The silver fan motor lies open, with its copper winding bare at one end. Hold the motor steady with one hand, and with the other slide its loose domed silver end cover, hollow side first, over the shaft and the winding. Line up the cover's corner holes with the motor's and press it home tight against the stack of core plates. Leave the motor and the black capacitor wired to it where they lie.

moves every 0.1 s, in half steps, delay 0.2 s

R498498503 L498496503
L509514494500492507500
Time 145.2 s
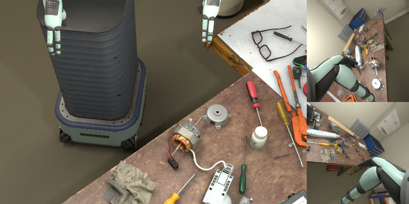C558 R433739456500600500489500401080t513490603i518589604m503590605e365687505 L533752477500600500511500599081t513510603i518411604m503410605e564745557

L522544481500482514500
R499496502 L530562471498474518500
L531564470494470517500
L530560471491468514500
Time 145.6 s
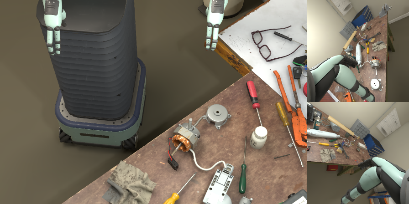C558 R433739456500600500489500401080t513490603i518589604m503590605e365687505 L536758474493600500502500600081t513510603i518411604m503410605e564747558

L526558474490466508500
L523556474490466505500
L520556475490466505500
L519554477490466505500e494536499
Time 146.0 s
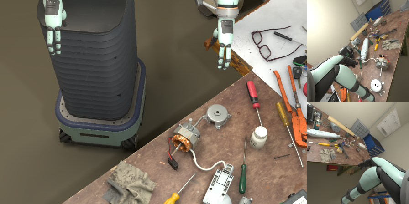C558 R433738456500600500489500401080t513490603i518589604m503590605e365687505 L543773467484598492478505597081t513510603i518411604m503410605e563755561

L517554477492466502500
L514556478493464500500
L513556480496464500500
L512556481502464501500
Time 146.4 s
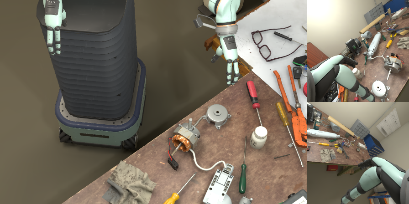C558 R433738456500600500489500401080t513490603i518589604m503590605e365687505 L547785461485597482453509588081t513510603i518411604m503410605e562761560

L508556484507466500500
L505554489514470500500
L501548491519476500500
L500530496517484499500
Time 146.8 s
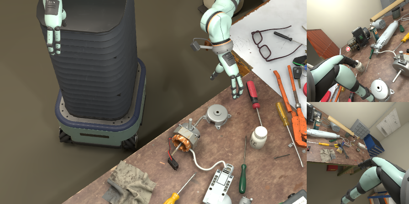C558 R433738456500600500489500401080t513490603i518589604m503590605e365687505 L549799457489598481432506573081t513510603i518411604m503410605e562763554

L499508502508492498500
hold
hold
hold
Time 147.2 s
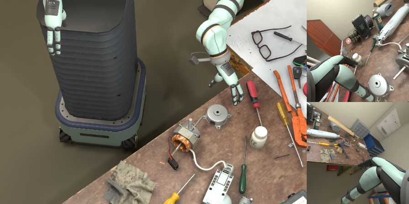C558 R433739456500600500489500401080t513490603i518589604m503590605e365687505 L550805456491599490425500566081t513510603i518411604m503410605e563760547

hold
hold
L498494503
hold
L498494503
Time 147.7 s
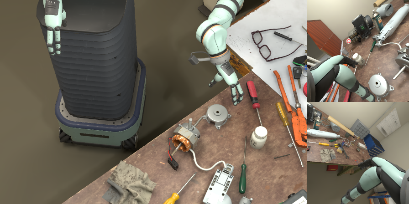C558 R433739456500600500489500401080t513490603i518589604m503590605e365687505 L550805456491599490425500566081t513510603i518411604m503410605e563760547

hold
hold
L495532497505500496500
L491566492510500492500
L492576490512500489500
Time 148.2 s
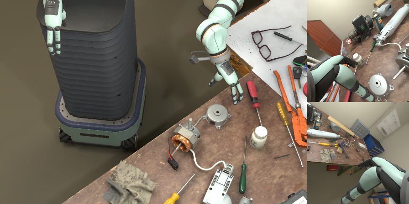C558 R433738456500600500489500401080t513490603i518589604m503590605e365687505 L550804456491599490425500566081t513510603i518411604m503410605e563759547

L494576491511502490500
L494566494509502494500
L496556500
L496542502
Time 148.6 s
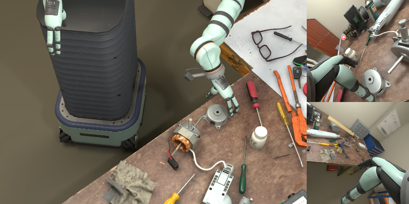C558 R433739456500600500489500401080t513490603i518589604m503590605e365687505 L549821454498600498425500566081t513510603i518411604m503410605e560767540

L498530503
L499514502
hold
hold
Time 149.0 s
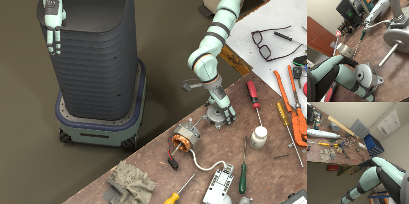C558 R433738456500600500489500401080t513490603i518589604m503590605e365687505 L548832454499600500425499567081t513510603i518411604m503410605e558774539

hold
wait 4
L501496503501498498500t500495501i500505501m500505500
hold
Li500505501m500505500
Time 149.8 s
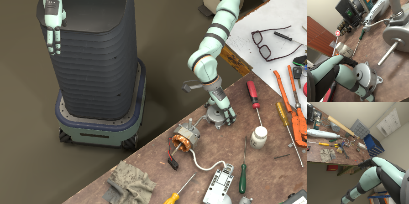C558 R433738456500600500489500401080t513490603i518589604m503590605e365687505 L548832453499600500425499567081t513510603i518411604m503410605e558774539

L498494503498500499500t500494500i500505500m500505500
Lt500494500i500505500m500505500
Lt500495500i500504500m500505500
Lt499500500i500499500m500505500
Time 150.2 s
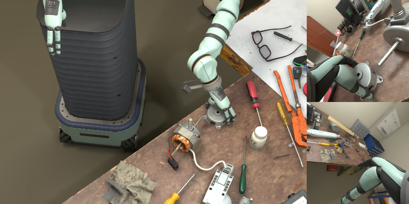C558 R433738456500600500489500401080t513490603i518589604m503590605e365687505 L549832454500600500425500566075t513505604i518418606m504417605e557774539

L499496502m500505500
Lm500505500
Lt501487501i500507501m500502500
Lt502475500i500514501m500505500
Lt502467498i499519500m500508499
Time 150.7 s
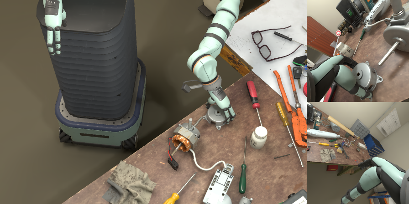C558 R433738456500600500489500401080t513490603i518589604m503590605e365687505 L549832454500600500425500566071t512504604i518418605m504423605e557774539

Lt501470498i499519500m500510499
Li499520500m500511499
hold
L499492502
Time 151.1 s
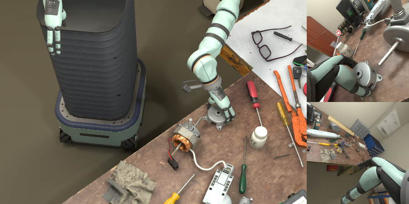C558 R433738456500600500489500401080t513490603i518589604m503590605e365687505 L549832454500600500425500566065t513499605i518421606m503423605e557774539

L501486503500502500500
L501484498500516500500
L502486497500530500500
L503486495500536500500
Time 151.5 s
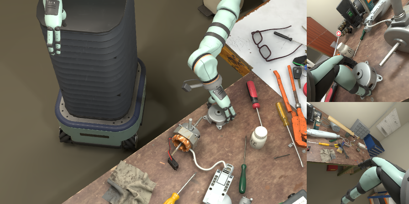C558 R433739456500600500489500401080t513490603i518589604m503590605e365687505 L549831454500600500426500568065t513499605i518421606m503423605e558774539

L503486492500538500500
L503486492498538499500
L501488494498536499500
L501488494500536500500
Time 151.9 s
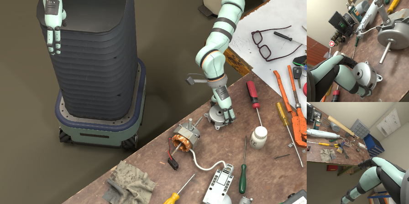C558 R433738456500600500489500401080t513490603i518589604m503590605e365687505 L550829452500600500448500585065t513499605i518421606m503423605e560768541

L501490494500538500500
L501490494500538500500
L503492492499538502500
L504492493500538500500
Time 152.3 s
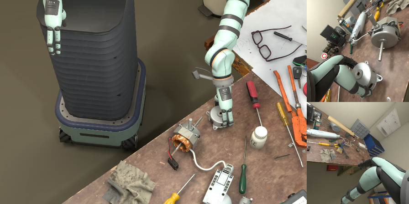C558 R433738456500600500489500401080t513490603i518589604m503590605e365687505 L550828450501600500474500596065t513499605i518421606m503423605e562762541

L503494495500536500500
L501494494500536500500
L501496494500538500500e497510489
L501498494498538499500
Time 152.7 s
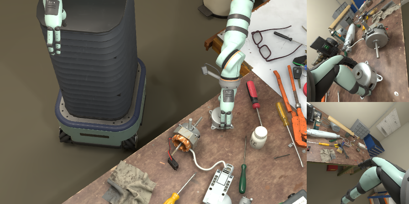C558 R433738456500600500489500401080t513490603i518589604m503590605e365687505 L551827448500600500501500600065t513499605i518421606m503423605e562756539

L501500494498538499500
R498496503 L503498492500538500500
L503500495500538500500
L501502494500538500500
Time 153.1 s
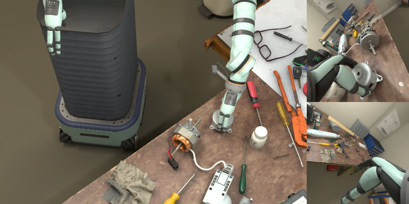C558 R433738456500600500489500401080t513490603i518589604m503590605e365688505 L552827446500600500530500596065t513499605i518421606m503423605e562760538

L501502494500538500500
L501502494498538499500
L501504494499536497500
L501510494501530498500
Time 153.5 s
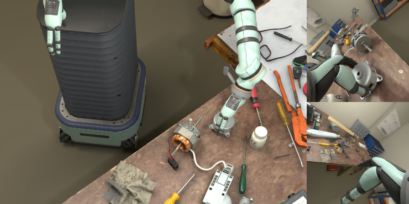C558 R433739456500600500489500401080t513490603i518589604m503590605e365688505 L553829444499600500556501583065t513499605i518421606m503423605e559768533

L500514496500524500500
L500508500
hold
L498496503501500498500
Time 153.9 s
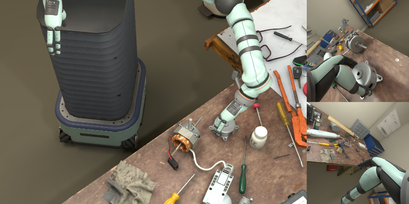C558 R433739456500600500489500401080t513490603i518589604m503590605e365687505 L553832442499600500572501569065t513499605i518421606m503423605e555773526

hold
hold
Lt500478499i499515500m501508499
Lt500493500i500505500m500503500
Lt500501500i500499500m500499500
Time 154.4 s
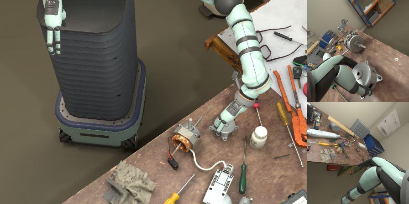C558 R433739456500600500489500401080t513490603i518589604m503590605e365687505 L553832442500600500572500569065t512500605i518421605m503423605e555773526

Lt500501500i500498500m500498500
Lt500501500i500498500m500498500
Lt500501500i500498500m500498500
Lt500505500i500495500m500493500
Lt501508499i500494499m500490500
Li500495499
hold
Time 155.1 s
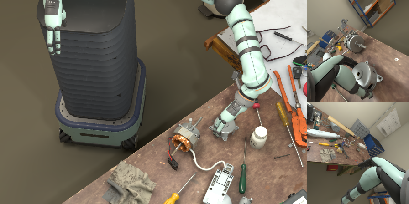C558 R433739456500600500489500401080t513490603i518589604m503590605e365687505 L553832443500600500572500569074t512504604i518416605m503419605e555773526

Lm501499500
hold
hold
hold
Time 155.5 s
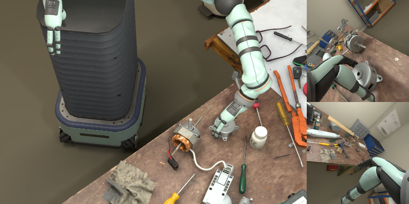C558 R433739456500600500489500401080t513490603i518589604m503590605e365688505 L553832443500600500572500569081t513510603i518411604m504411605e555773526

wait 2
L498496503499498502500
L501492503499486506500
L502490504499474513500
L502490504499468516500
L501490506499466516500
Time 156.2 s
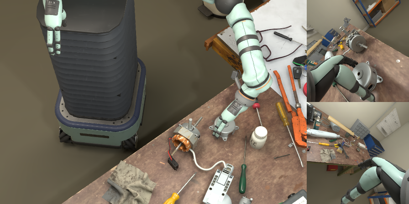C558 R433739456500600500489500401080t513490603i518589604m503590605e365688505 L554832443497600500567503574081t513510603i518411604m504411605e555773527

L501490506499466516500
L502492504499466516500
L502494504499466516500
L500494504499466516500
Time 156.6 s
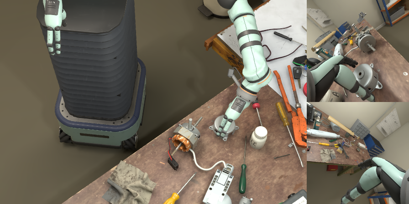C558 R433739456500600500489500401080t513490603i518589604m503590605e365688505 L554830443484599497545510589081t513510603i518411604m504411605e557773532

L500494504499466516500
L501494506499466516500
L501494506499466516500
L501496506499468516500
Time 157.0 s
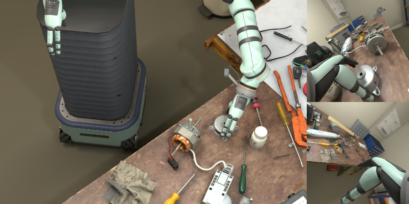C558 R433739456500600500489500401080t513490603i518589604m503590605e365688505 L554830443474596491519514597081t513510603i518411604m504411605e558772538

L501498506500468514500e507480511
L501498506500466514500
L500498504499466516500
L500500504499466516500
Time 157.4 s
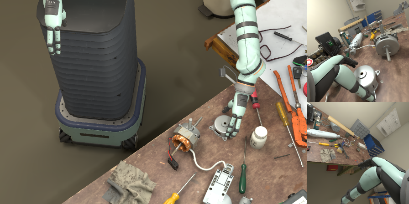C558 R433738456500600500489500401080t513490603i518589604m503590605e365687505 L555830444466593484492514599081t513510603i518411604m504411605e560769542

L500500504499466516500
L498502503499468516500
L493502503500470514500
L498500503500472514500
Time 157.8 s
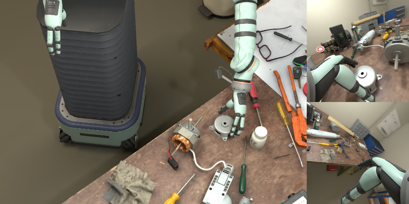C558 R433739456500600500489500401080t513490603i518589604m503590605e365687505 L555831444460588474465512593081t513510603i518411604m504411605e562761542

L507498507500468514500
L505506510500466514500
L503508511500466514500
L501508510502466515500
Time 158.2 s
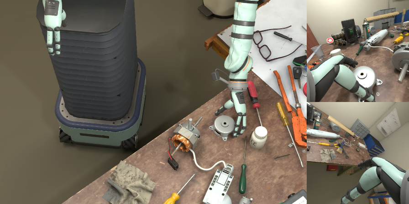C558 R433739456500600500489500401080t513490603i518589604m503590605e365687505 L555831444457583464444507582081t513510603i518411604m504411605e561745531

L500504507503476511500
L500500504502490504500
hold
L499496502500500500500
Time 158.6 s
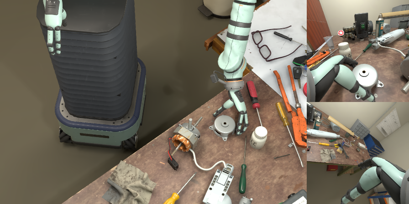C558 R433739456500600500489500401080t513490603i518589604m503590605e365687505 L555833445458579456428500569081t513510603i518411604m504411605e561743528

hold
Lt500498501i500501500
L496496502498498499500t500491501i500505501m500505500
L496498502498496499500i500506501
L496498502499496502500t500496501i500507501m500505500
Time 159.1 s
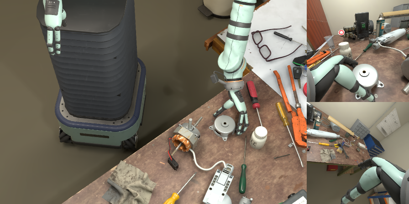C558 R433739456500600500489500401080t513490603i518589604m503590605e365687505 L555833445458579455427500569081t513510604i518412605m504411605e561743528

Lt500503500i500506500m500505500
Li500503500m500505500
L499496502i500498500m500505500
Lm500505500
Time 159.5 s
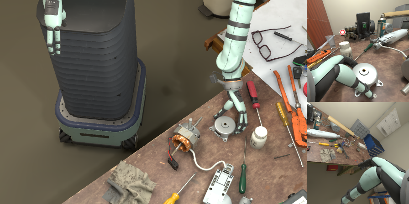C558 R433739456500600500489500401080t513490603i518589604m503590605e365687505 L555833445458578454426500567074t513505605i518420605m504418605e561744528

Lm500505500
Lm500505500
Lm500505500
Lm500505500
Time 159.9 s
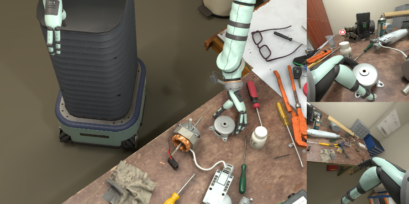C558 R433739456500600500489500401080t513490603i518589604m503590605e365687505 L555833445458578454426500567075t513508604i518417605m504424605e561744528

Lm500505500
Lm500505500
Lm500505500
Lt500494502i500502501m500501500
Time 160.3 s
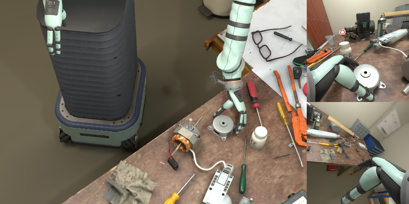C558 R433739456500600500489500401080t513490603i518589604m503590605e365687505 L555833445458578454426500567073t513508604i518417605m504429605e561744528

Lm500498500
Lt500498501i500498500m500490501
Lt500503499i500494498m500484500
Lt500505498i500493498m500484499
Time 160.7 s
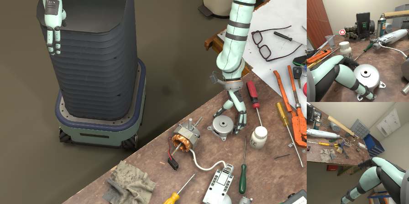C558 R433739456500600500489500401080t513490603i518589604m503590605e365687505 L555833445458578454426500567070t513506605i518418606m504428606e561743528

Lt500504499m500487499
Lm500494499
Lm500499500
hold
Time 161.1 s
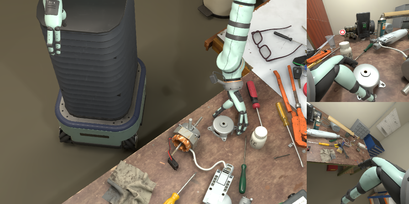C558 R433739456500600500489500401080t513490603i518589604m503590605e365687505 L555833445458579454426500567081t513510603i518411604m504410605e561744528

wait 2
L496496502
L496496502500498500500
L494494501
L493494503498496499500
L495496504
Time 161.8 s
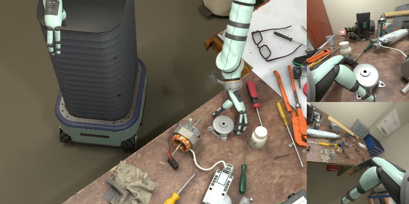C558 R433739456500600500489500401080t513490603i518589604m503590605e365687505 L555833445459578454425500566081t513511603i518411604m504410605e561743528

L493496503500498500500
L494496501500498500500
hold
hold
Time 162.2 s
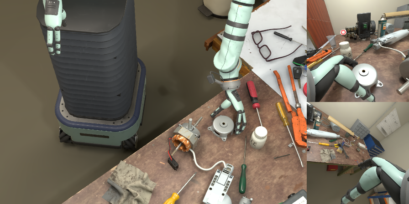C558 R433739456500600500489500401080t513490603i518589604m503590605e365687505 L554833445460578453424500565081t513511603i518411604m504410605e560743528

Lt500499500i500502501
L499496502500498500500t500495501i500508501m500505500
L499496502503498499500t500494501i500507501
Lt500492501i500504500m500505500
Lt499493501i500495499m500505500
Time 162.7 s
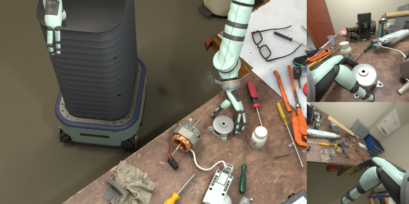C558 R433739456500600500489500401080t513490603i518589604m503590605e365687505 L554833445460579452423500564081t513508604i518416606m504413605e560743527

Lt499498500i500493498m500505500
Lt499500500m500505500
Lt500501500m500505500
Lm500505500
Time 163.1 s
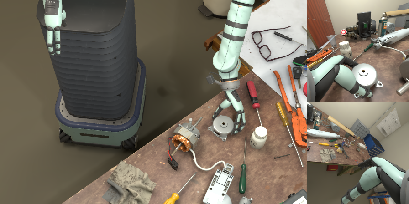C558 R433739456500600500489500401080t513490603i518589604m503590605e365687505 L554833445461579453423500564072t513502605i518416606m504419605e560743527

Lm500505500
Lm500505500
L498496503t500494501i500501500m500501500
Lt501483502i500508502m500504500
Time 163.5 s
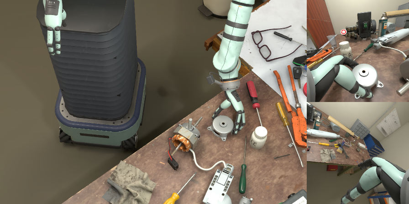C558 R433739456500600500489500401080t513490603i518589604m503590605e365687505 L554833445461579453423500564071t512504604i518415606m504424605e560743527

Lt501472500i499514502m500507499
Lt501472499i499514502m500511499
hold
Lm500512498
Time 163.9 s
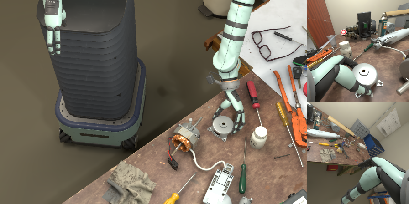C558 R433739456500600500489500401080t513490603i518589604m503590605e365687505 L554833445461579453423500564064t513499605i517421607m504424605e560743527

L499490502
L499454502i500513501
L497418501500502500500
L496428495501516498500
L496460488504530498500
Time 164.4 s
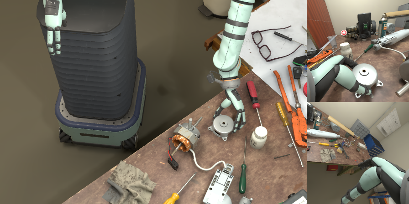C558 R433739456500600500489500401080t513490603i518589604m503590605e365687505 L554829445461579453423500564064t513499605i517421607m503424605e560740528

L496476483508536495500t499474498
L495478482507536493500
L493474481505536492500
L490472482506534490500
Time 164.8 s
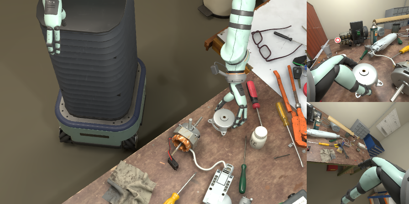C558 R433738456500600500489500401080t513490603i518589604m503590605e365687505 L553819442455582464436499577063t513499605i517421607m503424605e560733530

L487470480507532485500e499510487
L484470476508532484500e497512482
L482470472508528479500e495508478
L477466469508526476500e493504477
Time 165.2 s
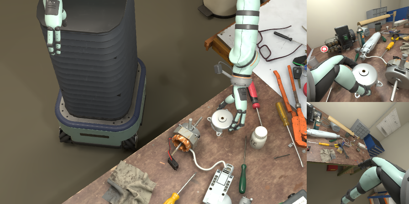C558 R433739456500600500489500401080t513490603i518589604m503590605e365687505 L551814438454587480459499591063t511498605i517421607m503424605e560734528

L476466471508522472500e492504471
L472466469507518469500e490502468
L471466468509512468500
L468468468508506465500
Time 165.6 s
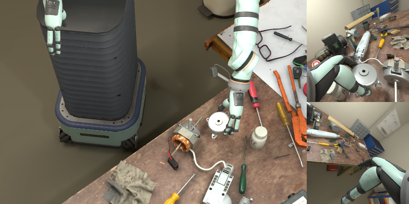C558 R433739456500600500489500401080t513490603i518589604m503590605e365687505 L547809432468595494477498597063t511498605i517421607m503424605e558734524

L468472468509502463500
L470476469509498463500
L470478469508494465500t502475498i500512501m500512499
L469480471508492465500
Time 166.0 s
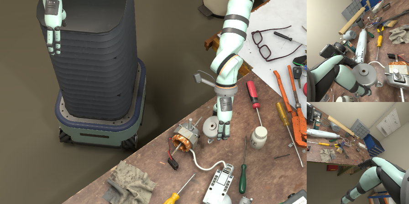C558 R433739456500600500489500401080t513490603i518589604m503590605e365687505 L542803425494600502482496598063t511498605i517421607m503424605e555735516

L469484474508490465500
L470486476508486465500
L470488476510484466500
L470492476510484469500
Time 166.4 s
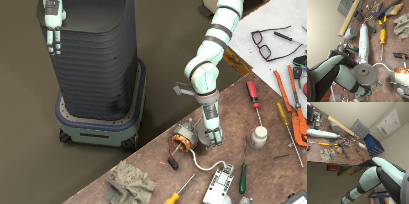C558 R433739456500600500489500401080t513490603i518589604m503590605e365687505 L537799418520598509475496597064t512498605i517421607m503424605e549738505

L472496477510484469500
L473498479510484469500
L472502480512482470500
L473504483511482471500
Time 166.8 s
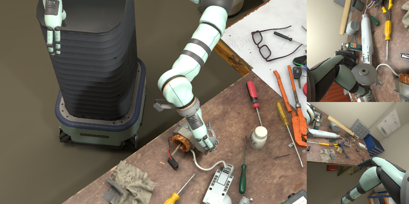C558 R433739456500600500489500401080t513490603i518589604m503590605e365687505 L532798412541589520463497593063t513498605i517421607m503424605e538742491

L482502491506488483500
L493498500501496494500
hold
hold
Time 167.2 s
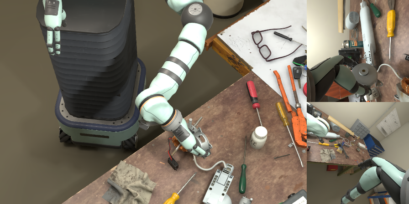C558 R433739456500600500489500401080t513490603i518589604m503590605e365687505 L527798408554578531451499587063t513498605i517421607m503424605e525745481

hold
hold
hold
L496498502t500475499
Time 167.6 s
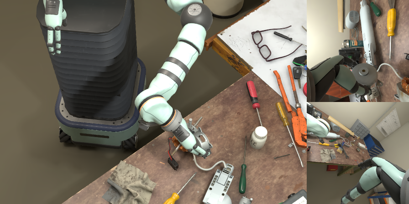C558 R433738456500600500489500401080t513490603i518589604m503590605e365687505 L527798409554578531451499587063t513498605i517421607m503424605e525745481

hold
hold
L498494503
hold
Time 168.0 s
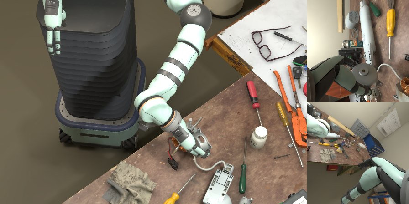C558 R433739456500600500489500401080t513490603i518589604m503590605e365687505 L527799408554578531451499587064t512498605i517421607m503424605e525746481

R496498502 L498494503
R496502502 L498494503
R499508502e500514493 Le498502496
R499512502e501520491 L498494503e501506494
R497516501e499524490 Le504510493
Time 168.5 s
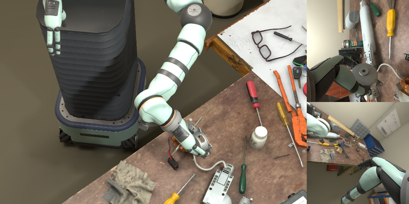C558 R433739456500600500489500401080t513490603i518589604m503590605e365687505 L527798408554578531451499587064t512498605i517421607m503424605e525746481

R497518501e498526492 L499490502e506512494
R498522503e499530490 Le506516494
R498526503e499534487 Le509518494
R498528503e499536487 Le509520494
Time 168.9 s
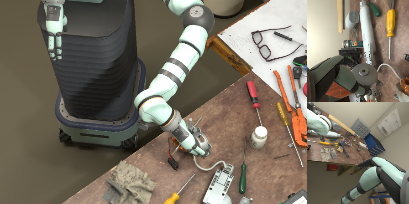C558 R433744455500600500489500401080t513490603i518589604m503590605e364692504 L527799409554578531451499587064t512498605i517421607m503424605e527747480

R496532502e498540485 Lt499475498m501512499e509524494
R497536501e496542483 Le510524492
R499538502501500498500e499546483 L498492503e508526491
R498538503e497548482 Le508528491
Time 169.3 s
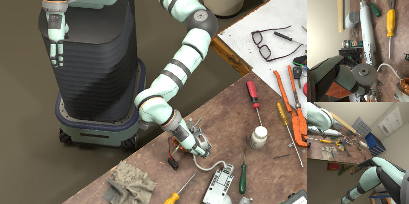C558 R433752455500600500489500401080t513490603i518589604m503590605e363699501 L527798409554578531452499588064t512498605i517421607m504424605e530751480

R498538503e497548482 Le508530491
R498540503e500548481 Le506530490
R498542503e500550481 Le505532489
R498540503e498550480 Le505534489
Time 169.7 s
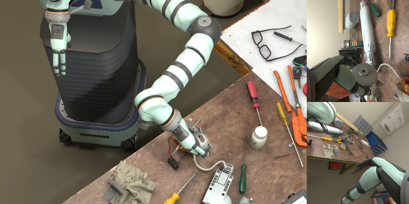C558 R433762455501600501489501401080t513490603i518589604m503590605e362709498 L527798409554578531452499587064t511498605i518421607m504424605e532756479

R498540503e498550480 Lt502475499i499511501e503534488
R498538503e499552478 Le503532488
R498536503e498558473 Le501536487
R498534503e496560472 Le501536487
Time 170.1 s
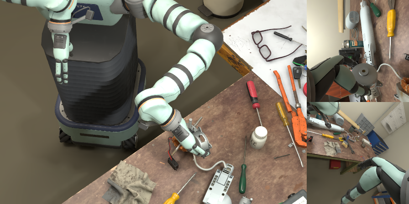C558 R433772455501600501489501401080t513490603i518589604m503590605e362719494 L527798409554578531452499587064t511498605i518421607m504424605e535763478

R498532503e498560473 L499496502e500536486
R498528503e498560473 Le498540485
R500524504e500554474 Le498534485
R500520504e502546475 Le497526486
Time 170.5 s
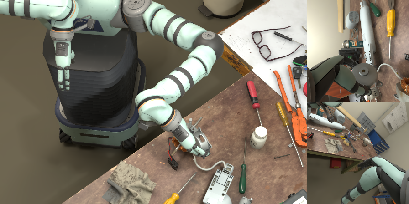C558 R433780455501600501489501401080t513490603i518589604m503590605e360732489 L527798409554578531451499587064t512498605i517421607m504424605e536770476

R499516506499500502500e502540478 L497496505e496522488
R497514505e502536478 Le496520488
R498512503e501532479 L499500502
R499506502e500526481 L497500501501500498500
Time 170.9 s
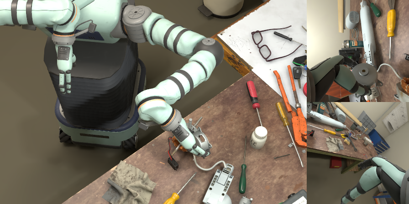C558 R433784456500600500489500401080t513490603i518589604m503590605e360741485 L527798409554578531452499587064t512498605i517421607m504424605e536776474

Re502522482 L496500502
R498498503 L498496503
hold
hold
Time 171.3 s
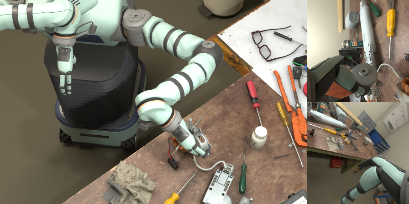C558 R433786456500600500489500401080t513490603i518589604m503590605e361746482 L527798408554578531452499587064t512498605i517421607m504424605e536778474

hold
R517524473490490489500t500502501i500498501m500497500 L494500499502498497500
R537546445481480481500t500505501i500495501m500495500 L490502496504494493500
R544554433479478477500t500504501m500495500 L487504494504494493500e478492482
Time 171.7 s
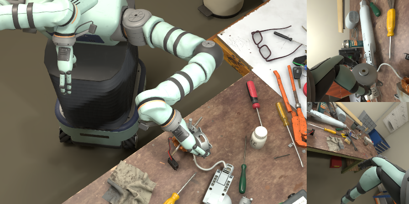C558 R433786455501600499490499401080t513490603i518589604m503590605e361746482 L527798409555578531451499587064t512498605i517421607m504424605e536778474

R548554435479476477500t500505500i500495500m500495500 L489502495503494492500e477486483
R550552439478476479500t500506501i500497501m500499500 L491500499504494490500
R553552441478474479500t500518502i500490502m500495501 L488502500504494490500
R558550445478472482500t500504501i500497500m500498500 L489504498503492492500
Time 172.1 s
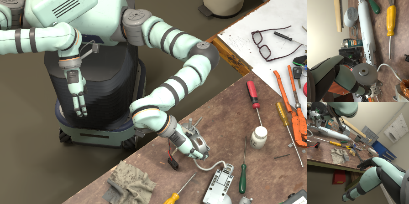C558 R444798440517597486506485401074t513496604i518582605m503583605e360759472 L526800407557573536447499585064t512498605i517421607m504424605e533776471

R566544452481468486500t500511500i500492500m500495500e520584465 L488504497504494493500
R574530476484466492500t500492499i500505499m500500499e531570472 L489506498504494493500e474490481
R578516500488464497500i500505499m500501500 L489508498503494492500e473490483
R579506517488462500500t500491499 L488506500503494492500
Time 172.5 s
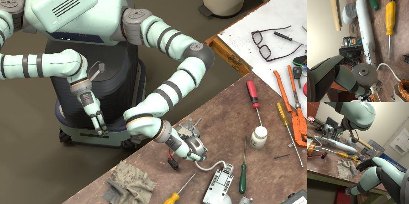C558 R458808429532592478525470408058t513507606i518575606m503580605e363774464 L524801406560569542443500582064t512498605i517421607m504424605e529773468

R578504526487464499500 L488510500504492493500
R577508525484466495500 L488516500505492492500
R573512520484466492500 L487520499503494492500e469500478
R570514513482466491500 L486522500501496494500e475500484
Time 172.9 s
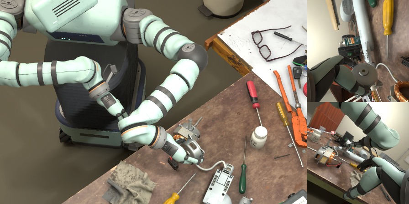C558 R476810432537590479548462421070t513498605i518581605m503581605e372781462 L522804405561564547438501579064t512498605i517421607m504424605e524771466

R566516508479468489500 L488522504e478498486
R564520507478468486500 L491520506
R562522503478470486500 L493516507498500499500
R560524498478470486500 L494514506
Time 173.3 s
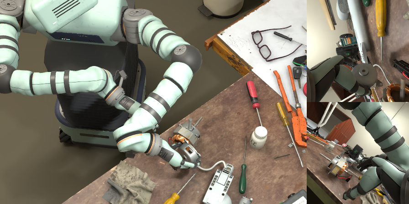C558 R492814434548584477562448441071t513497605i518581605m503581605e381790461 L520809405562561550436502577064t512498605i517421607m504424605e519769463

R557526496478472486500 L495510504e493506493
R553526495478474486500 L497508505499500502500e492500495
R548522495480476487500 L496504507499502502500e495500497
R527512498486486491500 L497500505
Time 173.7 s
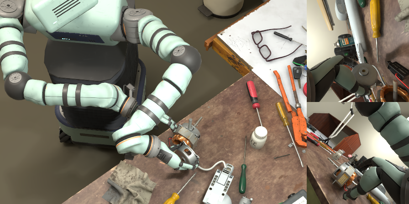C558 R505820433561576476567435465071t513497605i518581605m503581605e389801463 L519813405562561549436503577064t512498605i517421607m504424605e518769463

R508502503
R498498503499498497500
hold
Lt502476499i500511502m499512500
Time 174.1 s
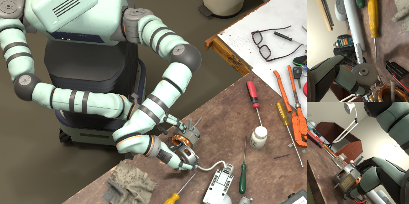C558 R511822432566571476566429476071t513497605i518581605m503581605e395806465 L519814406562561548437502578064t512498605i517421607m504424605e518768463

hold
hold
R498494503
R499492506 L498494503
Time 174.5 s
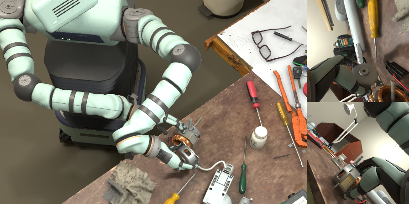C558 R511822432567570476566429476071t513497605i518581605m503581605e394807465 L519814406562561549437502578064t513499605i517421607m503424606e518768463

hold
hold
Lt499475498
hold
R499502502
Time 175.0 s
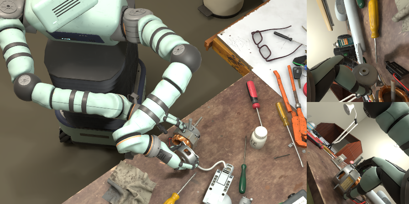C558 R511822432567570476566429476071t513497605i518581605m503581605e394806465 L519814406562561548437502578064t514499605i517421607m503424606e518768463

R502514501499502502500
R504520500
R502518501500502500500
R499518502
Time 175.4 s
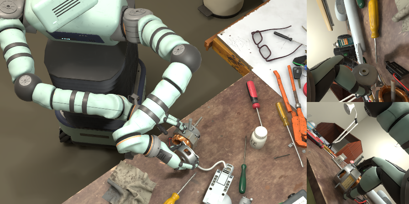C558 R511823432566571476566429476071t513497605i518581605m503581605e395807465 L519814406562561548437502578064t513499605i517421607m503424606e518768463

R502518501
R502516501i500494502m500494501
R502514501i500492502m500492501
Ri500490502m500490501
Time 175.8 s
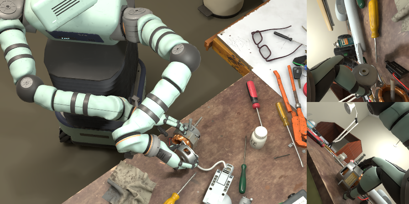C558 R511825432567569475565428476077t513497605i518587604m503587604e396811466 L519814406562561548437503578064t513499605i517421607m503424606e518769463

R503512499i500488503m500488502
Ri500487503m500487502
R502514501i500486503m500486502 L501504503t499475499m501511498
R503518499i499485502m500485501 L505518503498502503500
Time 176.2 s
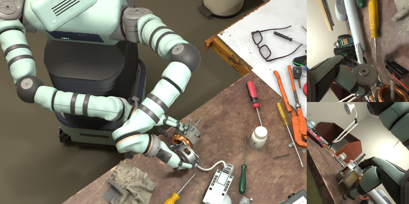C558 R511826432568569474565427476077t513498605i518588604m504588604e395812466 L519814406562561548437503578064t513499605i517421607m503424606e518769463

R504522500i499484502m500484501 L507530504497502505500
R504524500i499483502m500483501 L505532508
R503526499i500482502m500482501 L500528507501500503500
Ri500480502m500480501 L498522503
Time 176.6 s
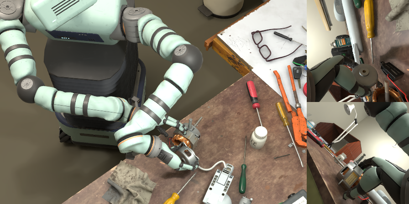C558 R511826432569568474564427477077t513498605i518587604m503588604e396813466 L519819407562563547438502578064t511499605i518422607m504425606e520771463

Ri500479503m500478502 L496514500
R503526499i500477503m500477501 L492506495
Ri500476503m500476501 L489500488
Ri500475503m500474501 L486498484500498500500
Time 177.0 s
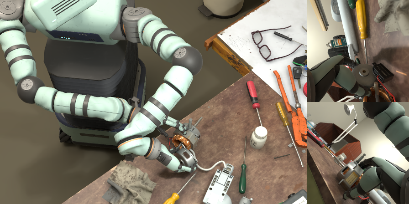C558 R511826432569568474563426477078t513498605i518588603m503588604e395814466 L519823407561564547438502578064t511499605i518422607m504425606e520772463

Ri499473503m500473501 L486496489500496500500
Ri499472503m500471500 L486496500t502474499
Ri499471502m500470499 L486498510
Ri500470502m500470499 L488498516
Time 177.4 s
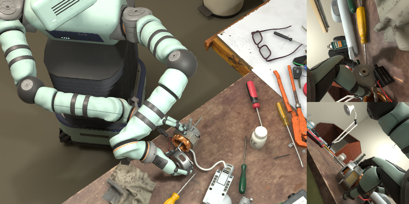C558 R511826432569567474563426477077t513498605i518587604m503588604e395815466 L515823405560563548436502577064t511499605i518422607m504425606e516773460

Ri500470501m501469498 L487500518
R503526499i500469501m501468498 L485504517
Ri500468501m501467498 L482506517
Ri500468500m501467497 L481506519502500497500
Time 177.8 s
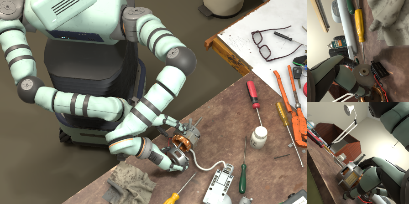C558 R511826432569567474563426477076t513498605i518586604m503587605e395814466 L512824409560564548436502577064t512499605i518422607m504425606e515770461

R503526499i500468500m501467496 L485504517506500494500
Ri499467500m501466496 L492500509
R502526501
R502526501i499467499m500466495
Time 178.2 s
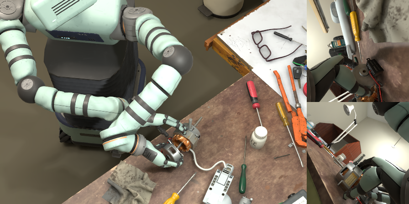C558 R511825432569567474563426477074t513497605i518584605m504585605e396814466 L508825413562561549437502577064t512499605i518422607m504425606e513768460

R502526501
R500526500
hold
R500526500 L502500497
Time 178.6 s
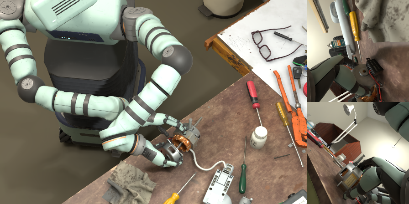C558 R512825432569567474563426477072t513497605i518582605m503583605e396813466 L508825413562561550437502577064t512499605i518422607m504425606e512768460

Ri499469499 L501502494
Rm501468494
R497526501
Ri500470499
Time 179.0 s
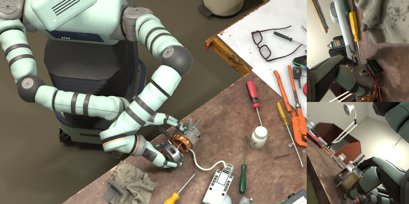C558 R512824432569568474564426477071t513497605i517581605m503582605e396813466 L508825412562561550436502577064t512499605i518422607m504425606e512768460

hold
L501498503t503474499i499510501m500510499
L501498506
R499524502 L501498506
Ri500471499 L503498502498498499500
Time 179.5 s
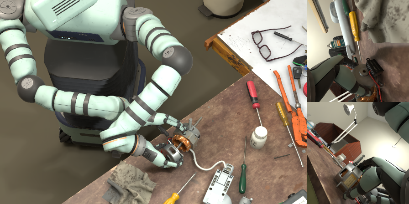C558 R512824432569568474564426477071t513497605i518580606m503581605e396812466 L509825413562561550437502577064t513500605i518422607m503425606e512768460

L506500499
R497526501m501470494 L508500498500500500500
Lt499473499i499509501
Ri499472499 L501500503
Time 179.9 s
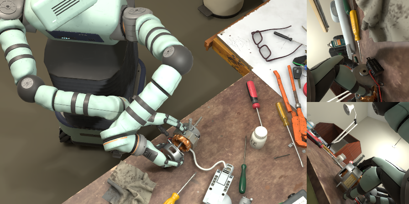C558 R512824432569568474564427477070t513497605i518580606m504581605e396812466 L509825413562561549436503577064t514500605i517422607m503426606e512768461

Ri499473499 L497500505
L500500504
L503500502
Rm500471495 L507500500t497473499i500509501m501509499
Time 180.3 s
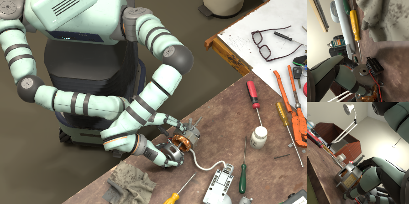C558 R512824432569568474564427477070t513497605i518580606m504581605e396812466 L509825413562561549436503577064t514500605i517422607m503426606e513768461

Ri499474499 L510500499
L509500501500498500500
L505502503500492500500
L502500504500486500500
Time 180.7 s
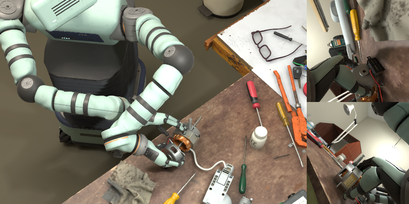C558 R512824432569568474564427477070t513497605i518580606m504581605e396812466 L510825413562561550436502577064t512500605i518422607m504426606e513768461

Ri500475499 L502500504500482500500
L502500504500480500500
Rm500472495 L501500506500482500500
Ri499476499
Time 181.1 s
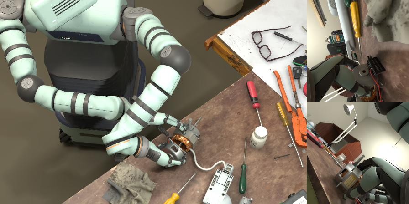C558 R512824432569568474564427477070t513497605i518580606m504581605e396812466 L510825414556562556428503569064t511500605i518422607m504425606e511767460

hold
hold
Ri500477500 L503498507499492502500t502468497i499513501m500512498
Rm501473496 L510498514497486505500t504454491i499524500m500517497
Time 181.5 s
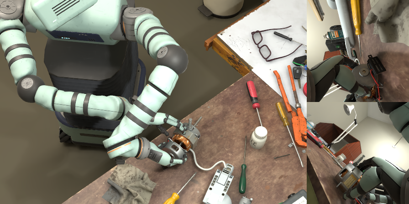C558 R512824432569568474564427477070t513497605i517580605m503580605e396812466 L511825414552562559424503565064t511500605i518422607m504425606e509766460

L516498520497490505500t504452490i499525500m500518497e519502507
Ri500478500 L517498522t504451489i499526500
L515500521i499525499m501518496
R498526499 L513500520i499525499
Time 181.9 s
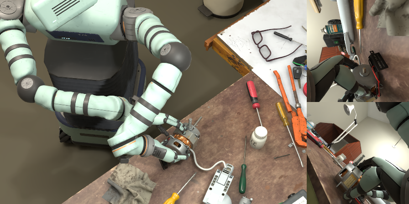C558 R512824432569568474564427477070t513497605i518580605m503581605e396812466 L513825418546564561419502559063t511499605i517423607m503426606e511765461

R497526498 L511500516
R496526495e502500501 L510500514502502501500
R494526494i499478500 L510500514503504502500
R493526493 L513502517505504503500
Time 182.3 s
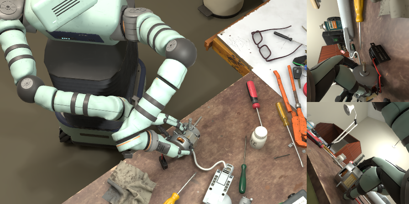C558 R511824432569568474564427477070t513497605i518580605m504581605e396812466 L515825421546564561420502560062t513500605i518423607m504426606e515764464

R492524490 L515502521505504503500t502450488i499527499m500516496
R491524487i498478501 L515504521
hold
L512506515502500501500
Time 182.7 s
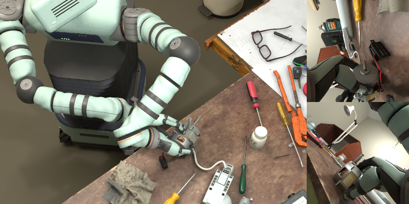C558 R511824431569568475564427478071t513497605i520580605m506581605e395812466 L516824422547564560422499562062t519499605i519423607m504427606e518764466

Ri496479500m497473496 L512508515
L512508515503500499500
Rm497473497
R494526487i496479500 L514508518504500500500
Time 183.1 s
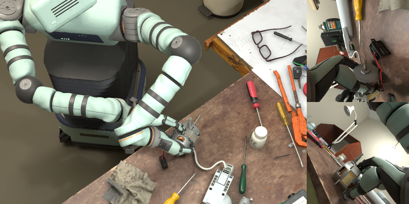C558 R510824431569568475564427478071t513497605i520581606m505581605e395812465 L516824423546565560422498562062t521499605i519423607m504428606e519764467

R492526483 L517508522504502500500
R494526487i497480500m498474497
Ri497480500 Lt496451488i498528499
hold
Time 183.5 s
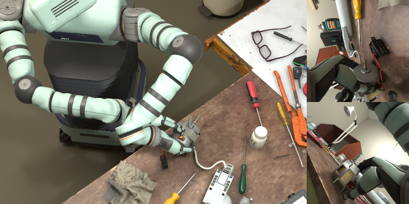C558 R510824431569568475564426479070t513497605i518581605m504580605e394812465 L517824423547565560422497563062t523499605i519422607m504428606e520764467

Rm498475497
Rm498476497 L512510515
R501524491 L507510507500498496500
R505524496i497480501 L503510499499494494500
R506526499m499477497 L497510493497494493500
R506526501 L495508490495494492500
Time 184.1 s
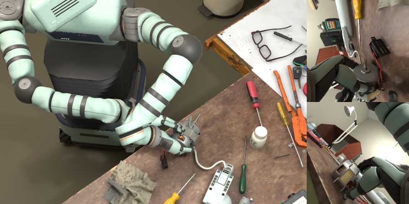C558 R510824431569568475564426479070t513497605i518580605m503579605e394812465 L517824423546565561422497562062t523499605i519422607m504428605e519764467

R506526501i499482501m501479498
Rm502480498
Ri500483501 Lt504450488i499527499
Rm503481498
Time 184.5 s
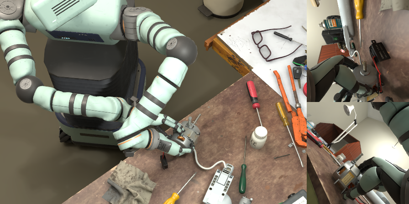C558 R510824432569568474564426477069t513497605i515579606m499578605e395813465 L516824422546564561419502559062t516500605i517423607m503427606e516764465

Rm504482499 Lt504461494i500520500m501512498
Ri502484501 L501502498t501486501i500506501m500504500
R506522501m504483499 L501500498t500501500i501499500m500499500
R506514501m503483499 L501500498t500501500i501498500
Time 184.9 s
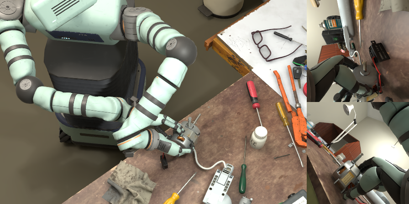C558 R510824431569568474564426477069t513497605i515580606m500578605e395814466 L516825422546564561419502559062t516500605i517423607m502427606e515764464

R504506500i501485500m503484499 L499498497t500501500m501498500
R503494502 L495490492t501501501m500498500
R499482506i500488500m502487499 L490480486t501504500i500498500m500493500
R485468517i499492500m502491499 L483466482t499506498i500494498m500486499
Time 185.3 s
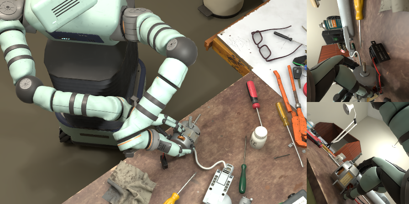C558 R511823431568569474564427476065t513497605i518576606m503575606e395812465 L516824422546564561419502559068t515504605i518421607m502425606e516763465

R471458527i500498501m501502500 L478452479i500492498m501487499
R459456538i500509500m499513501 L472442477t498504499i500492498e465492488
R450464546i500513500m499515501 L472438477i500493498e465494488
R444472548i500511499m499511500 L477442481t499501500
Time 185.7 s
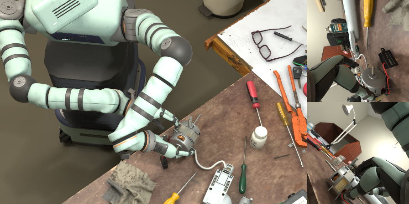C558 R507816435566570475566429475058t513497605i517568606m505567605e391806463 L513817417546564561419502559081t515509603i518417606m503412605e511761464

R446480541 L481452486t499500500
R465490525 L490472494
R488496511 L497490501i500499500
hold
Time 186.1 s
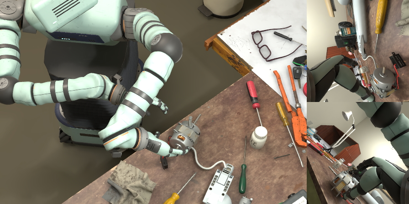C558 R496811443566570475566429475070t513497605i517580606m504581606e379805461 L508805412546564561419502559081t513511603i518412604m503410605e504757464

hold
hold
L496498502
R497500501
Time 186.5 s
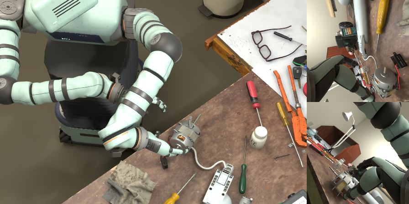C558 R496811444566571475566429475071t513497605i517581606m504581605e378805460 L508805412546564561419502559081t513510603i518412605m503410605e504756464

hold
hold
hold
hold
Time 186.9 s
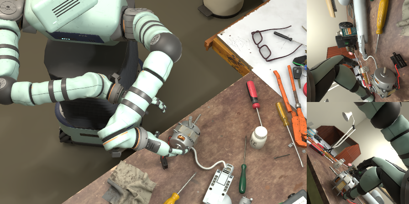C558 R495811444566571475566429475071t513497605i517581606m504581605e378805460 L508805412546564561419502559081t513510603i518412605m503410605e504756464

hold
hold
hold
hold
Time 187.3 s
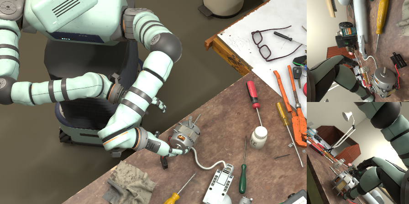C558 R495811444566571475566429475071t513497605i517581606m504581605e378805460 L508805412546564561419502559081t513510603i518412605m503410605e504756464

hold
hold
hold
hold
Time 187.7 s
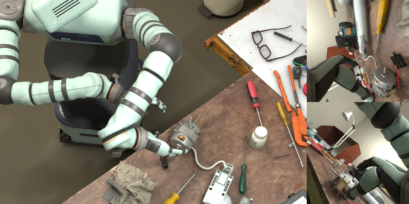C558 R495811444566571475566429475071t513497605i517581606m504581605e378805460 L508805412546564561419502559081t513510603i518412605m503410605e504756464

done
